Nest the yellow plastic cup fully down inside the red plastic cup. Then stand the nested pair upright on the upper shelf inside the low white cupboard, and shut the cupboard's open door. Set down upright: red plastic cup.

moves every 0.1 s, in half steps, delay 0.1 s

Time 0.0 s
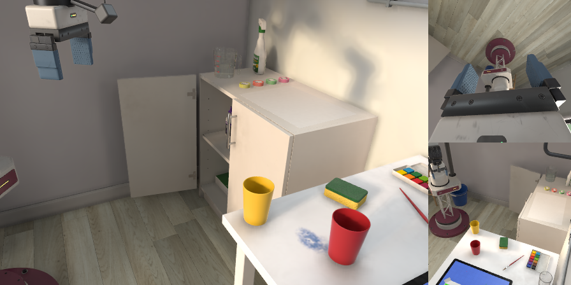C527 R432541402500600500482500402094e299424451

hold
R506504501
R516510501
R534520503500500497500
R553532506498500494500
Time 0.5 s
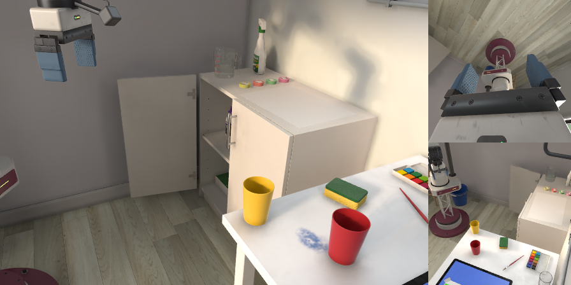C527 R435543402501600500482500402094e303425449

R573542509498500494500
R586550510500500493500
R592554508499500491500
R593554510499500491500
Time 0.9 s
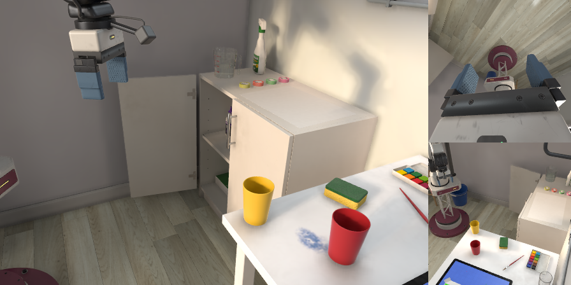C527 R453553404506600499482500402094e319428445

R593554510499500491500
R593554510499500491500
R593554510497500490500
R595554509497500490500
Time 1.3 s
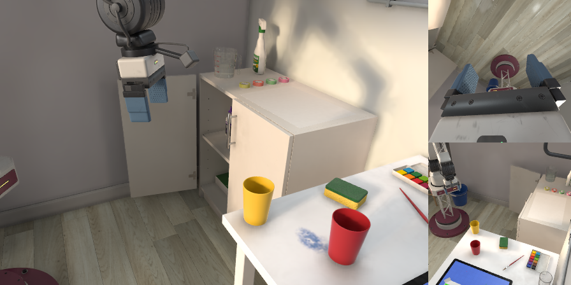C527 R472565406512599498482500402094e338433441

R595554509499498491500
R593554510499498491500
R593554510499500491500
R595554509497500490500
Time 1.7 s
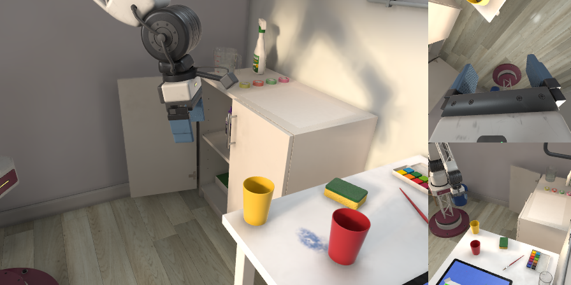C527 R492577409517598497482500402094e356441439

R595554509497500490500
R593554510499500491500
R587556509500500493500
R579556508500500493500
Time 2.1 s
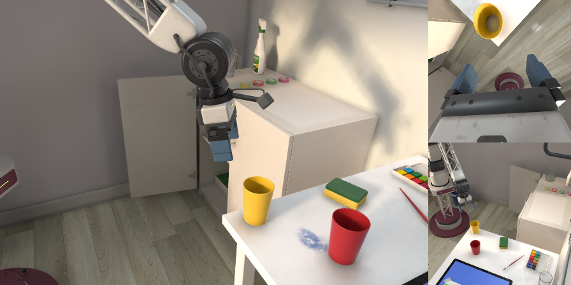C527 R512589411523597496482500402094e374451438

R563552506498500494500
R548546505
R532536504
R520524500
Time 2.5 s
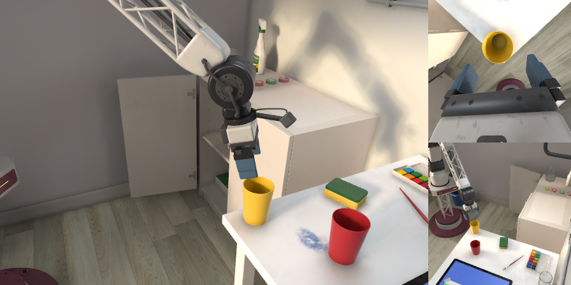C527 R523599412525597495482500402094e385459437

R510512500
hold
hold
R502500499
R506508498
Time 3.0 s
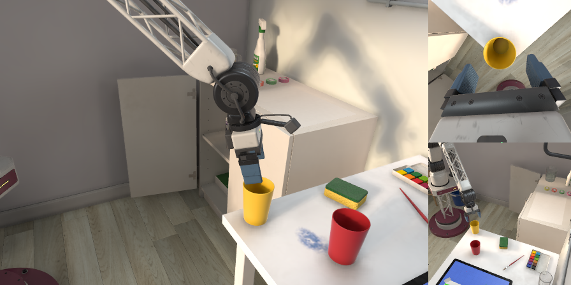C527 R524600412525597495482500402094e387460437

R513520498500500500489
R515536497
R515546497
R510548497
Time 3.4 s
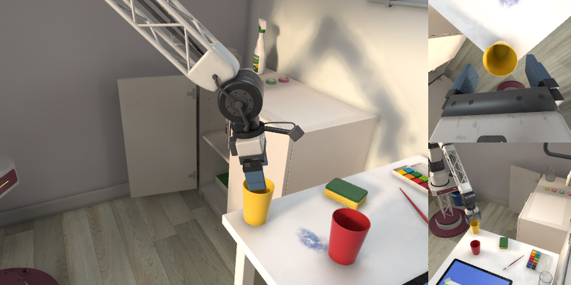C527 R527607412525597495482500402083e392464436

R504544499
R502528499
R500516500
R500508500
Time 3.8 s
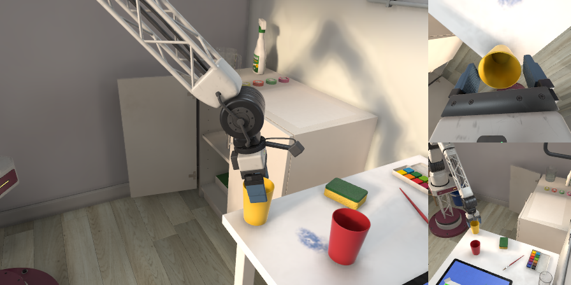C527 R528614411525597495482500402083e395467435

hold
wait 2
R500500500500500500488
hold
hold
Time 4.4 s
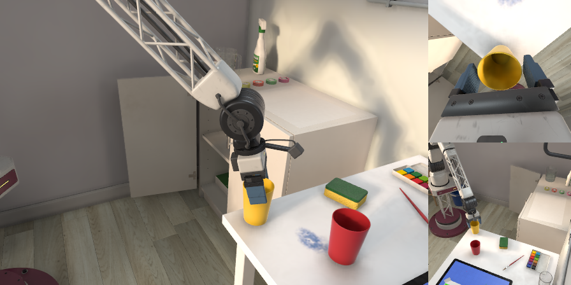C527 R528614411525597495482500402079e395468435

hold
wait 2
R500494500
R500484500
R502464499
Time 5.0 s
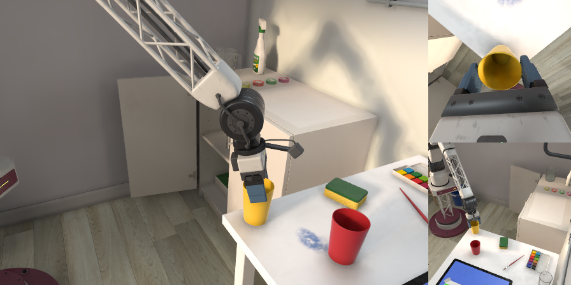C527 R528613411525597495482500402072e394467435

R507442495
R519422489
R532414480500502500500
R544416469500504500500
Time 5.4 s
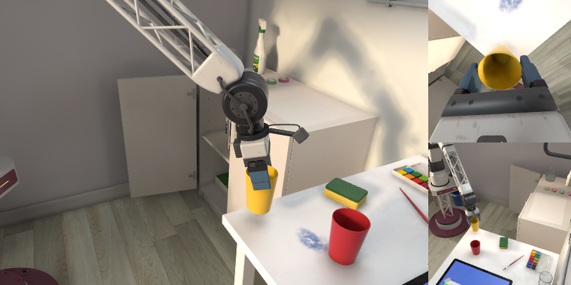C527 R530600410526597495482500402072e391463435

R557420462
R566436455500502500500
R576454448500504500500
R580476443500506500500
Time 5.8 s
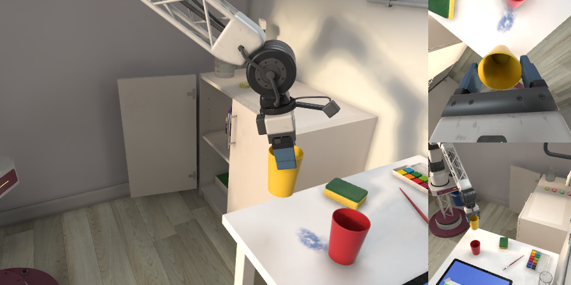C527 R543585401525597495480500402072e396466432

R586488441
R584498442500504500500
R579500446
R566506455499502498500
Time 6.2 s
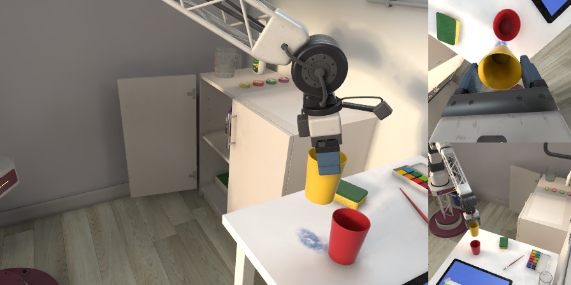C527 R561582389524597494476500403072e409478425

R552514466499502498500
R535518477
R520520486
R508512494
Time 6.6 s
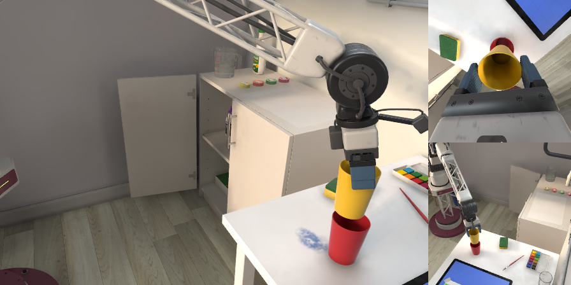C527 R571585382525597493475500403072e415487422

hold
hold
hold
R500512500
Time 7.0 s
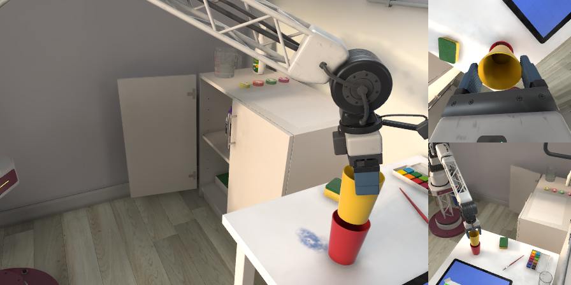C527 R571586382525597493475500403072e416487422

R500524500
R500540500
R500546500
R498552501
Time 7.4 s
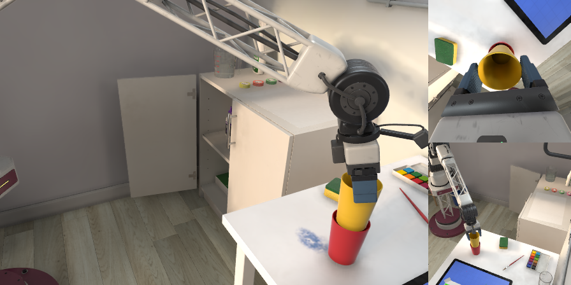C527 R571594382525597493475500403072e417490421

R498546501
R500536500
R500526500
R500518500
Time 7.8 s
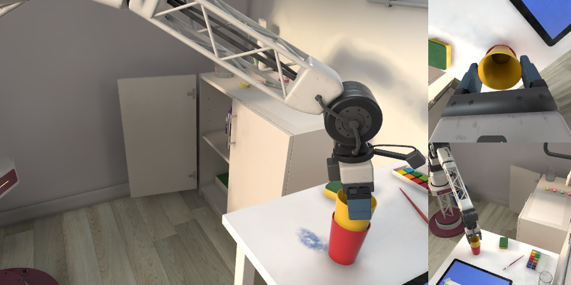C527 R571602382525597493475500403072e419493421

R500512500
R500506500
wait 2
R500502500
R500500500500502500513
hold
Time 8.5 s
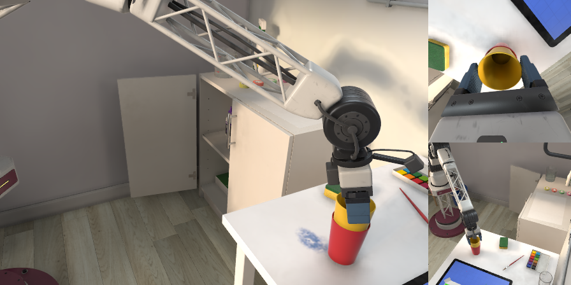C527 R571603382525597493475500403072e419493421

hold
hold
hold
hold
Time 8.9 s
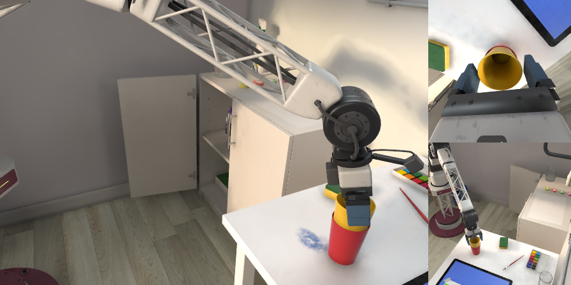C527 R571603382525597493475500403085e419493421

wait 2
R498502501497500490500
R498504501494500477500
R498506501494498470500
R497508502492498469500
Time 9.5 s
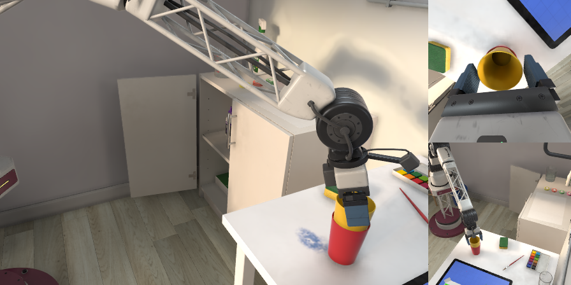C527 R571604382535593491475500403085e416490422

R496506501491500467500
R496506501490500465500
R496508501490500465500
R498506501493500466500
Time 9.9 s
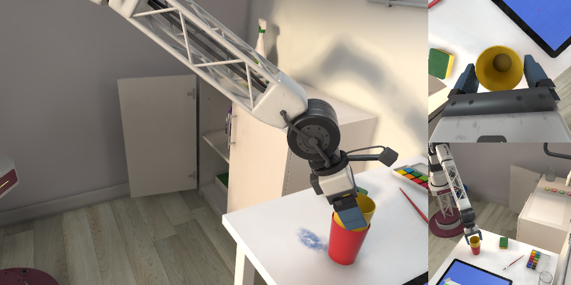C527 R570605382557581485475500403085e411485423

R498506501493500466500
R500506500491500467500
R503506500490500465500
R502508499490500465500e494518502
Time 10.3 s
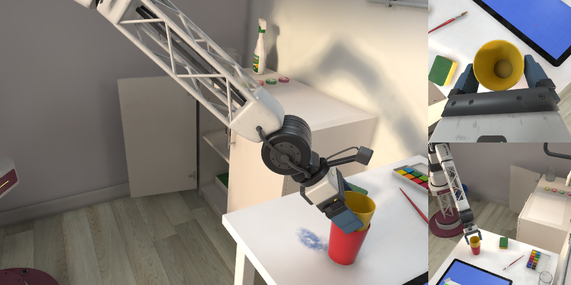C527 R570606382575563481475500403085e409485424

R503508498491500467500
R506506498491500467500
R509508499492500464500
R510510497491500467500
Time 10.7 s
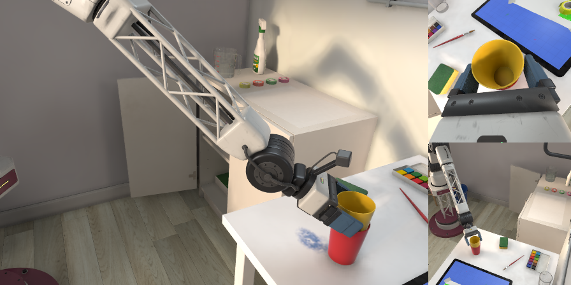C527 R571608382588542477475500403085e409490423

R510508497492500471500
R510504497494500475500
R508502497496500483500
hold
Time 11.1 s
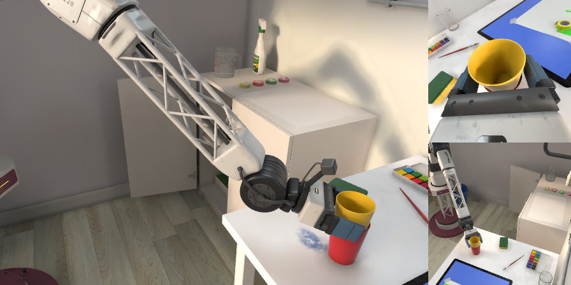C527 R574609381595522476475500403085e412496423

R500500500
hold
R501500502500500500486
hold
R500500500
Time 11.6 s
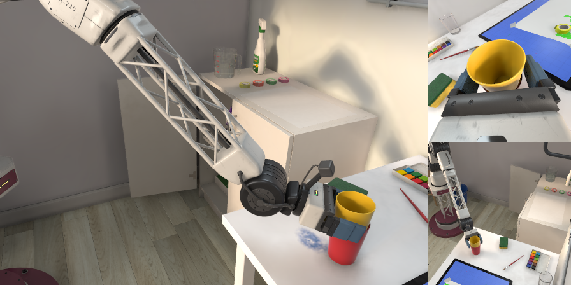C527 R574609381595521476475500403085e412496423

hold
hold
hold
R500498500
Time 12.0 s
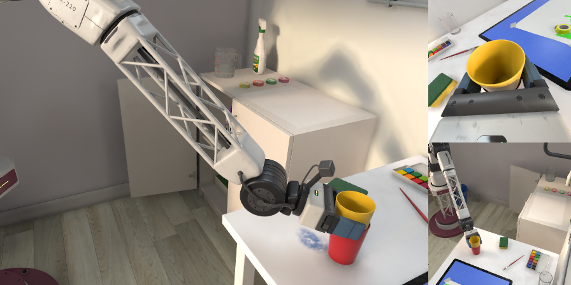C527 R574609381595521476475500403073e412496423

R500488500
R500472500
R497452507
R494438519
R483446542500496500500
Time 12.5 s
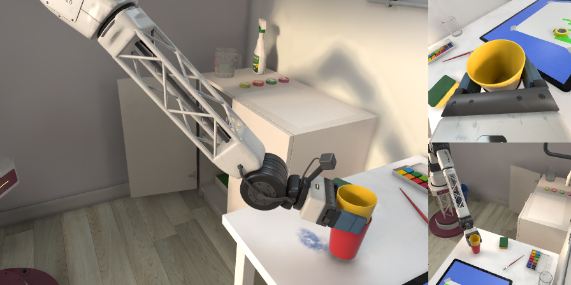C527 R573602382595520476475500403073e408490425

R474466563500494500500
R465484586500492500500
R461494601500490500500
R458500606500490500500
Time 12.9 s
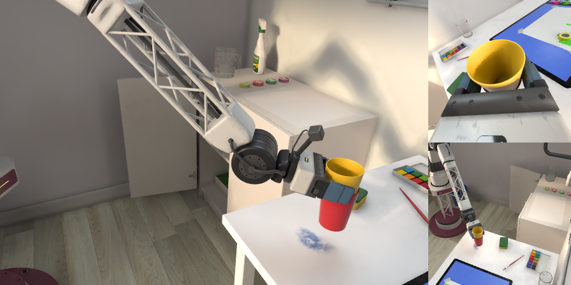C527 R567595398596521480480500402073e402482432

R459500605500490500500
R458502606501490502500
R458500606500490500500
R458502606500488500500
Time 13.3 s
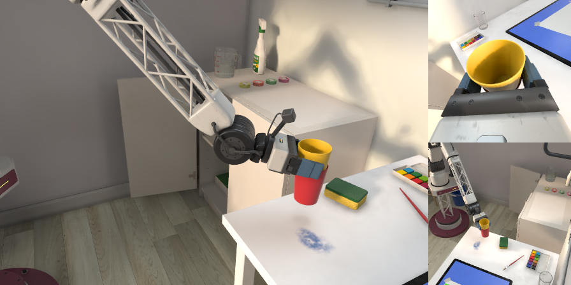C527 R558595420597521487487500401073e396477442

R459510608500488500500
R459510605500488500500
R459514605500488500500
R458520606500488500500
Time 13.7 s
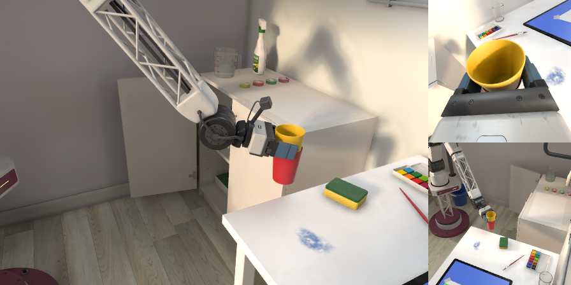C527 R549597443598521495495500400073e391473451

R458524603500488500500
R460526602500488500500
R460534602500488500500
R459538601500488500500
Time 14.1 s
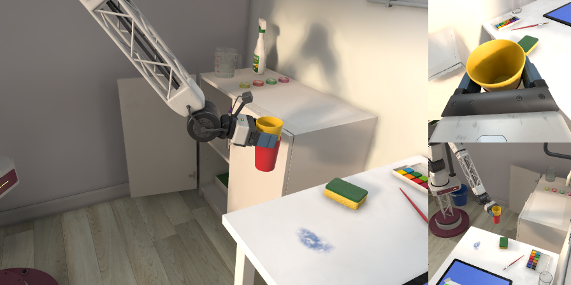C527 R540603465598521504504500400073e389473460

R460540599500488500500
R462542598500488500500
R461548597500488500500
R462552595500488500500
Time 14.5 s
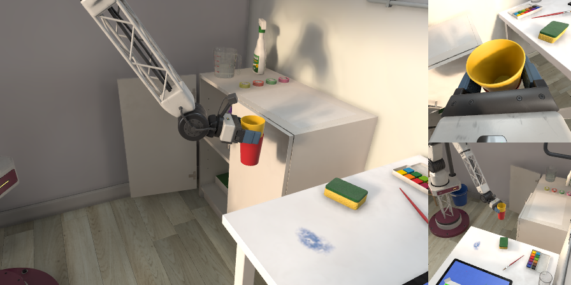C527 R531612486597521512512500401073e390476469

R462554595500486500500
R461554594500486500500
R463554593500488500500
R463554593500488500500
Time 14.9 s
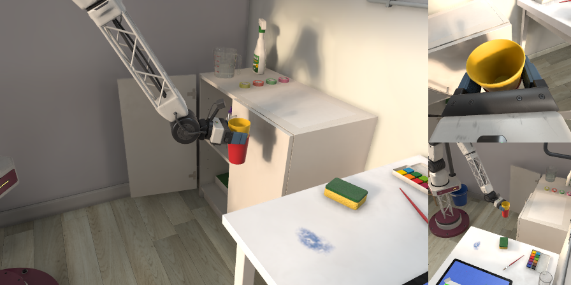C527 R523623507596521521521500402073e392482479

R461554594500488500500
R461554594500488500500
R461554594500486500500
R462552595500486500500
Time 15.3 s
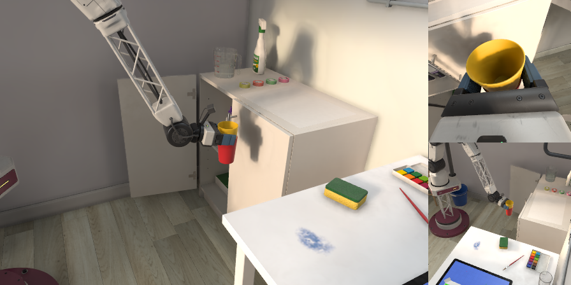C527 R515635527593521529530500404073e394489490

R462554595500488500500
R461554594500488500500
R460554592500486500500
R461554594500486500500
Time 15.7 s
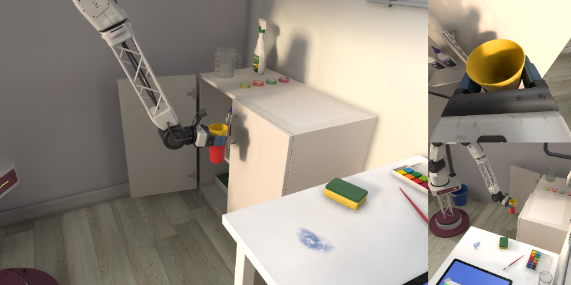C527 R506646547590521537538499408073e396498502

R464552594502488499500
R463554593500488500500
R460554592500486500500
R460552595500486500500
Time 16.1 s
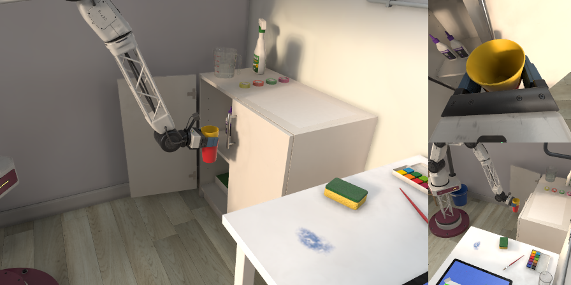C527 R498658567587521546547499412073e396507514

R460552592500488500500
R462552588500488500500
R466548583501488502500
R471540570500490500500
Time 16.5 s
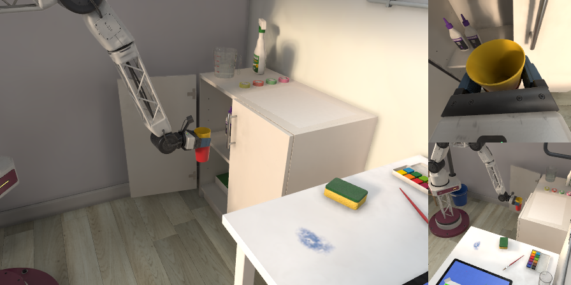C527 R490669587582521553555500416073e396517527

R478532555500494500500
R482522537500496500500
R491512521500496500500
R495506511
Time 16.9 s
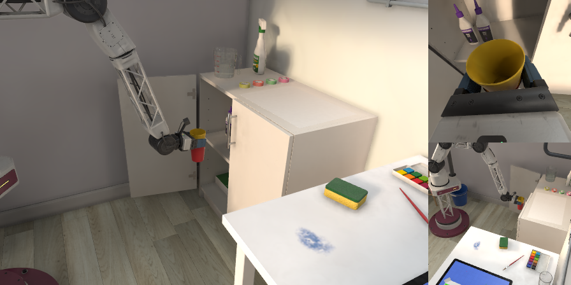C527 R486675597580521557558500419073e395522532

hold
hold
hold
hold
R508500504
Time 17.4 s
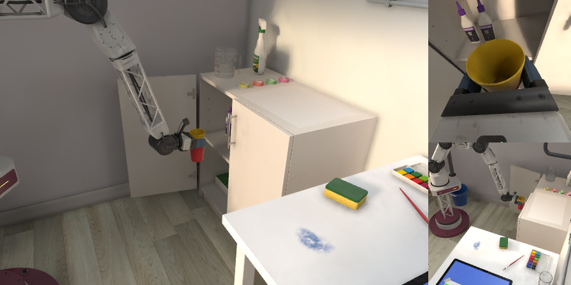C527 R485675598579521558559500419073e395522532

R519500513
R537500528
R555500539
R570502551
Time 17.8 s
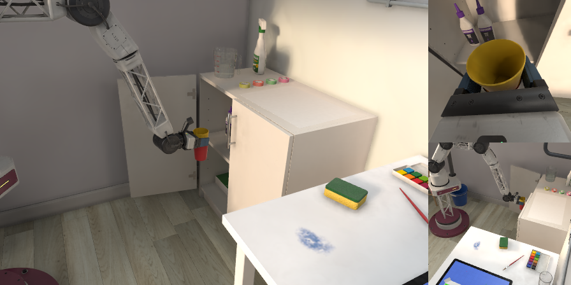C527 R493676604579521558559500419073e397525534

R579500556
R582502560
R583500561
R581500558
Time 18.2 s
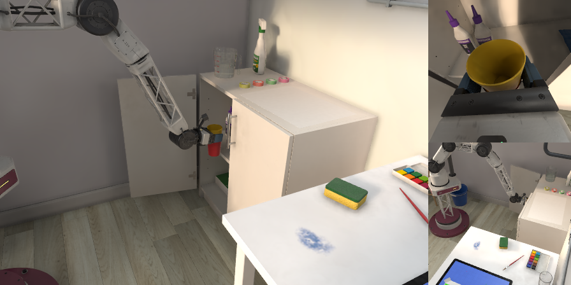C527 R510676616579521558559500419073e403533538

R575500554
R566500548
R560502543
R550506536
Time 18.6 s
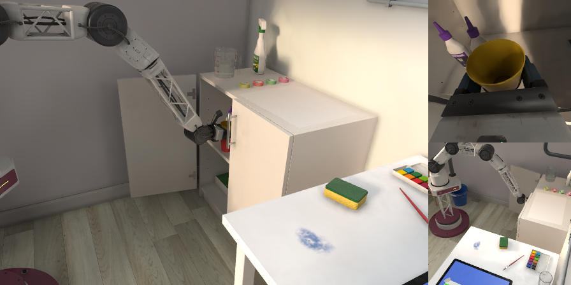C527 R525676627579521558559500419073e408542542

R540514528
R526522519
R514526510
R505522504
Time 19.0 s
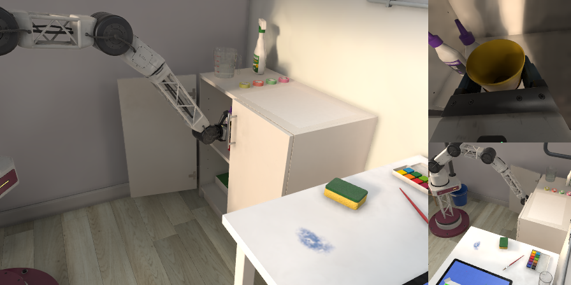C527 R531681631579521558559500419073e411550544

R501512502
R500506500
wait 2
R499502498
R500500497500500500521
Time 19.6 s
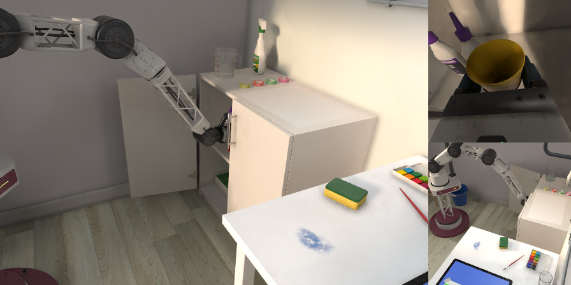C527 R531682632579521558559500419073e411551544

hold
R500498500
hold
hold
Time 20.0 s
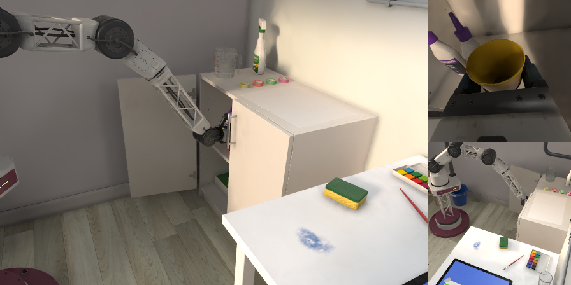C527 R531681632579520558559500419088e411551544

hold
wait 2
R490500493
R477498485
R456496470
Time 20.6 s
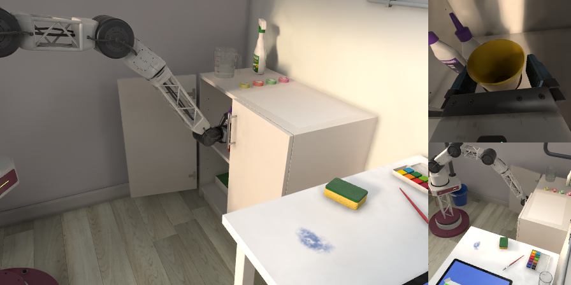C527 R530682630579521558559500419094e410549543

R439492455
R422494442
R414494438e477440485
R407498438
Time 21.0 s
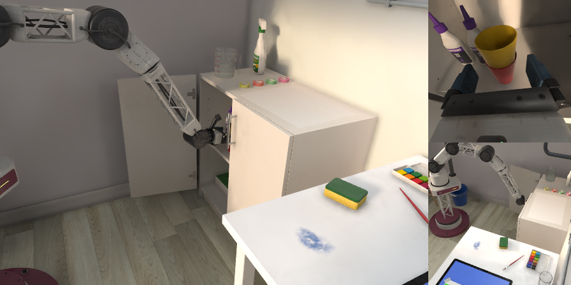C527 R516680620579521558559500419094e405538540

R403498444
R398502457500502500500
R394504475
R391508494498502501500
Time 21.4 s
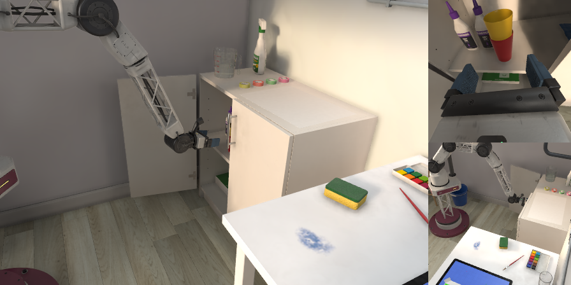C527 R495680610580521557558500419094e398529539

R390510507
R388512516500502503500
R388512516
R390510514500504500500
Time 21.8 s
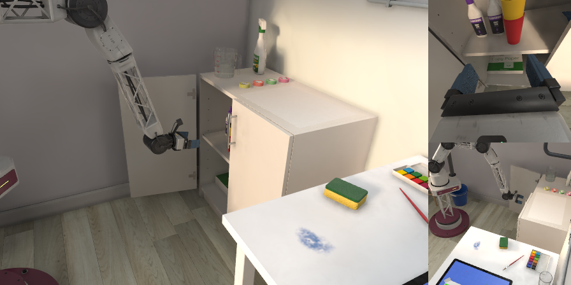C527 R471682611580522556557500418094e387525545

R390512514498504501500
R388512516
R390510517500502500500
R390512514498502501500
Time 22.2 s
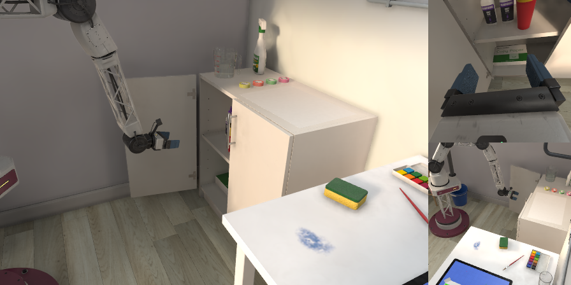C527 R447685614581523554555500417094e374523553

R390510514498502501500
R390510514
R388512516501504502500
R390512514500504503500
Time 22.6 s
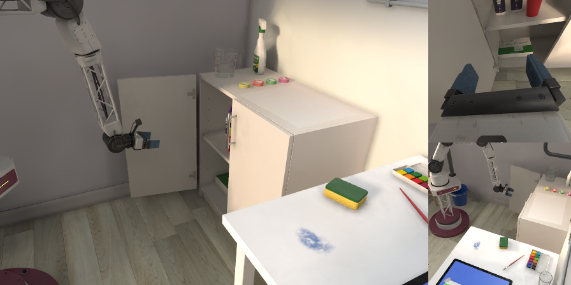C527 R423687617582524552554500416094e359523562

R391512516
R390512517498502501500
R391510523
R401506544500502500500
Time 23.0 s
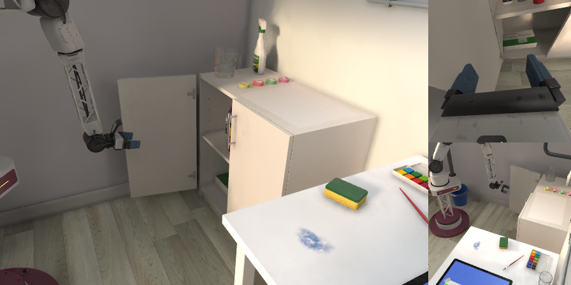C527 R399689620583526550552500415094e343523570

R415506563
R436502575
R460500578
R493502569
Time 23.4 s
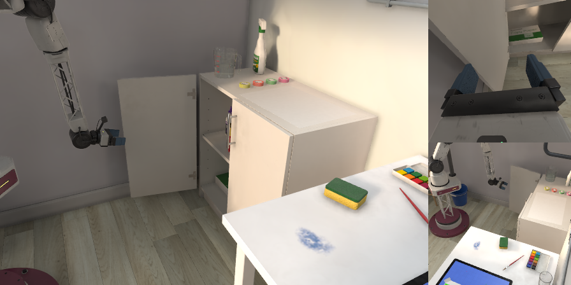C527 R383690633583525550551500414094e330525578

R522500558
R540500545
R546500534
R538500522
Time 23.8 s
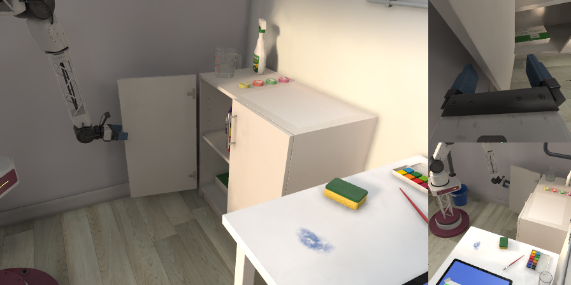C527 R388691645583525550551500414094e333527580

R525498514
R512500506
hold
hold
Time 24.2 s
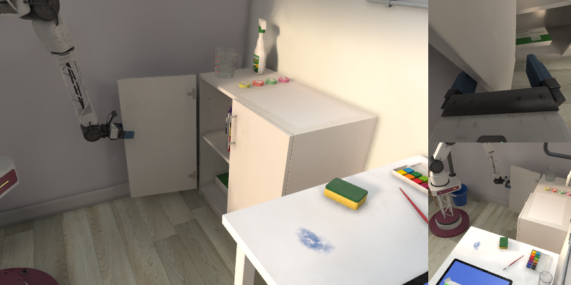C527 R392690648583526550551500414094e335528580

hold
R501500494
R504500488
R505500477
R510500466500502500500
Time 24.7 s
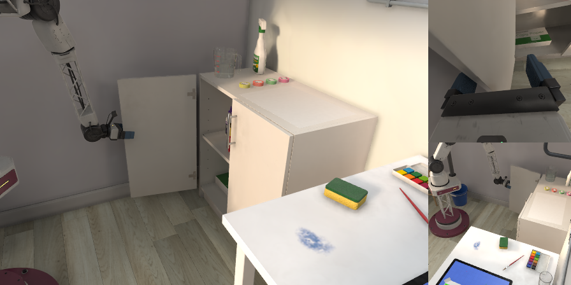C527 R393690646583526550551500414094e336527579

R514500454
R517500444
R523500429500502500500
R531500419
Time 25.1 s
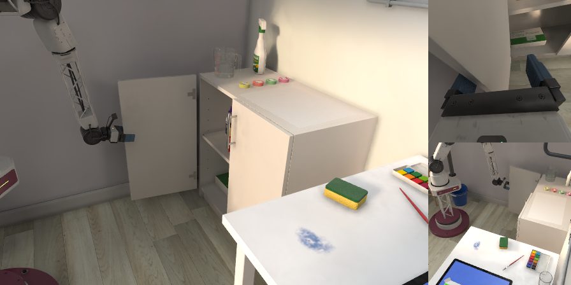C527 R396690635583526549551500414094e340525575

R541500412500502500500
R549500406500504500500
R555502405
R560500408500504500500
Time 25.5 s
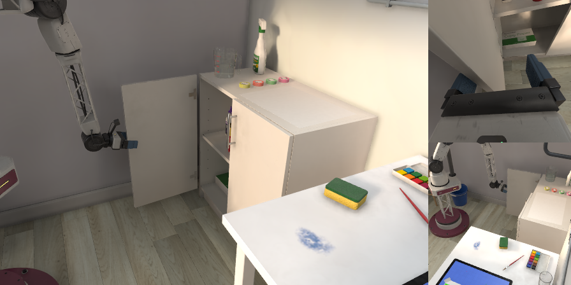C527 R405690616584526547549500413094e351523566

R566498414500504500500
R571500417500504500500e569496456
R578500423500504500500
R582500429500504500500
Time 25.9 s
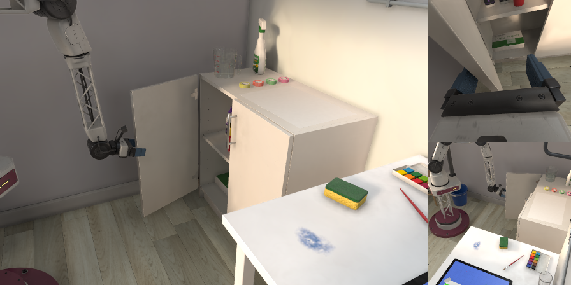C527 R420690598585526545547500412094e365522555

R587500433500504500500
R591500438500504500500
R593500444500504500500
R597500450500504500500
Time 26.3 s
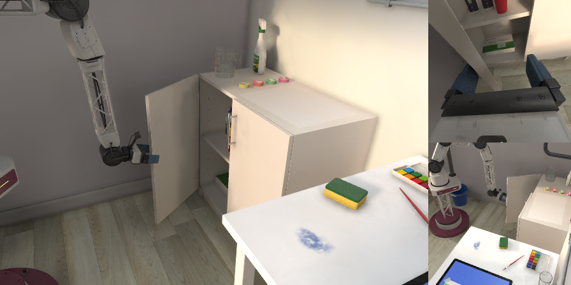C527 R439690584586526543545500411094e379523543

R600500458500504500500
R602500464500504500500
R604498473500504500500
R601500477500504500500
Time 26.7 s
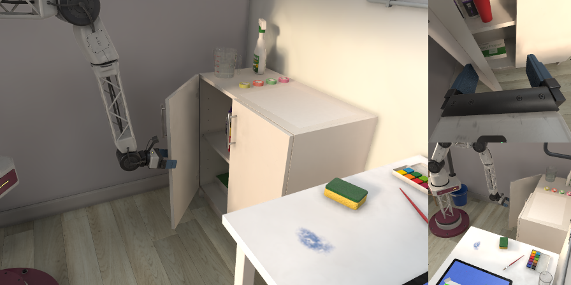C527 R460690576588526541542500409094e391525533

R597500485500504500500
R595498492500504500500
R588500496500504500500
R584500501
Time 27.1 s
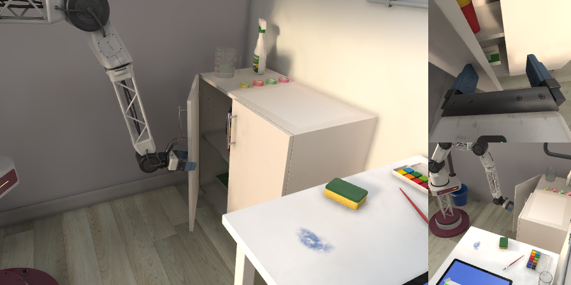C527 R481690573589526539540500408094e400528528

R580500505500502500500
R575500508500502500500
R567500511500502500500
R563498512500502500500
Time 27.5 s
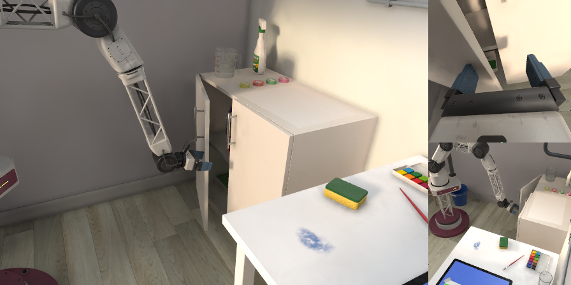C527 R498690574589526537538500408094e406532526

R555500512500502500500
R552498514500502500500
R548500515
R542502514498502501500
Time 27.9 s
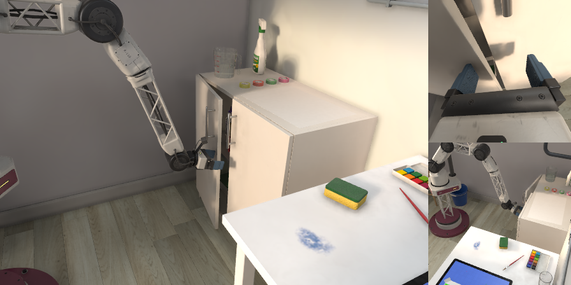C527 R510690577590526536537500407094e409536526

R536500513
R531498512500502500500
R524500510
R521498509
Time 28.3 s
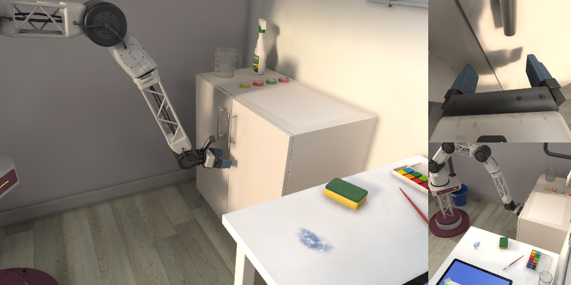C527 R518690580590526535536500407094e411538527

R516500506
R511500505
R507500503
hold
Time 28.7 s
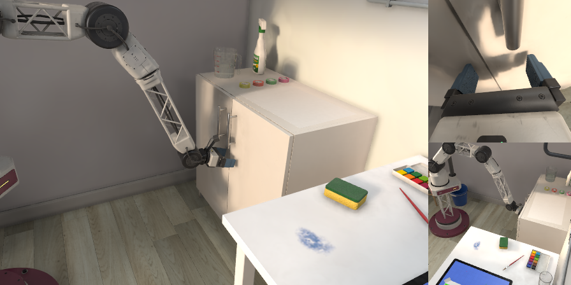C527 R521690581590526535536500407094e412539527

hold
hold
R488500494
R474500487
R449500477
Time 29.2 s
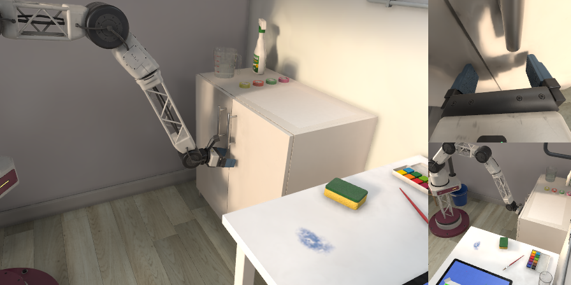C527 R519690580590526535536500407094e411538527

R430500467
R418500460
R414502458
R423502464
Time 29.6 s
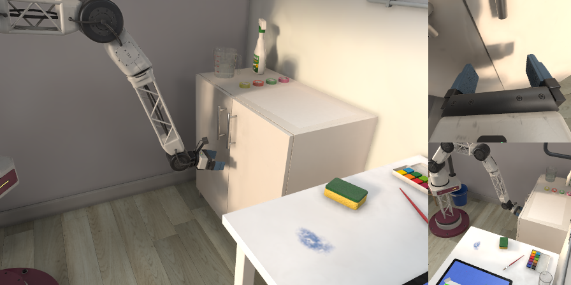C527 R504690573590526535536500407094e406532525

R440500471
R459500480
R475500489
hold
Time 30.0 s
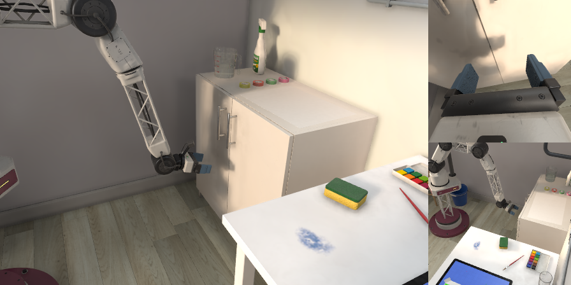C527 R492690568590526535536500407094e403529524

hold
hold
R500500500
hold
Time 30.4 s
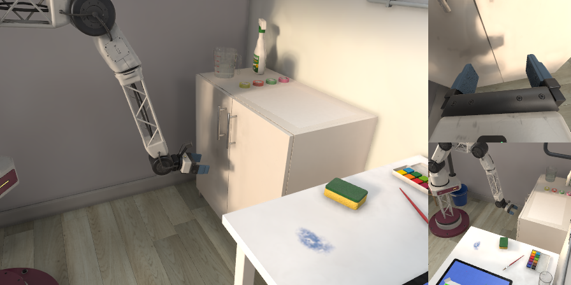C527 R492690567590526535536500407094e403529524

hold
hold
hold
hold
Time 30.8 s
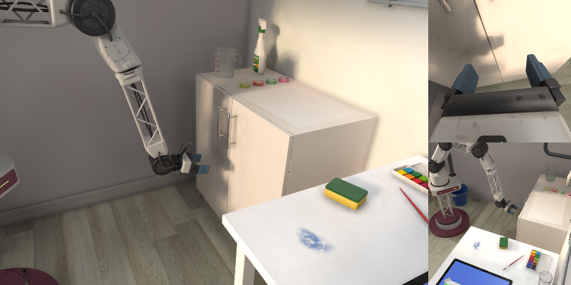C527 R492690567590526535536500407094e403529524

hold
hold
hold
hold
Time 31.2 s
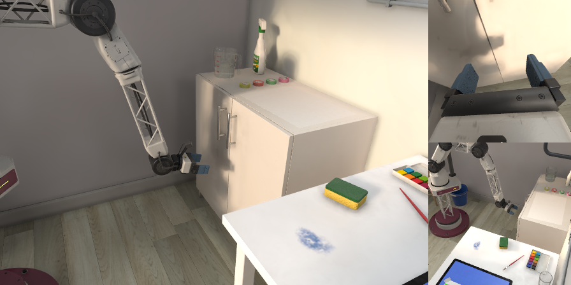C527 R492690567590526535536500407094e403529524

done
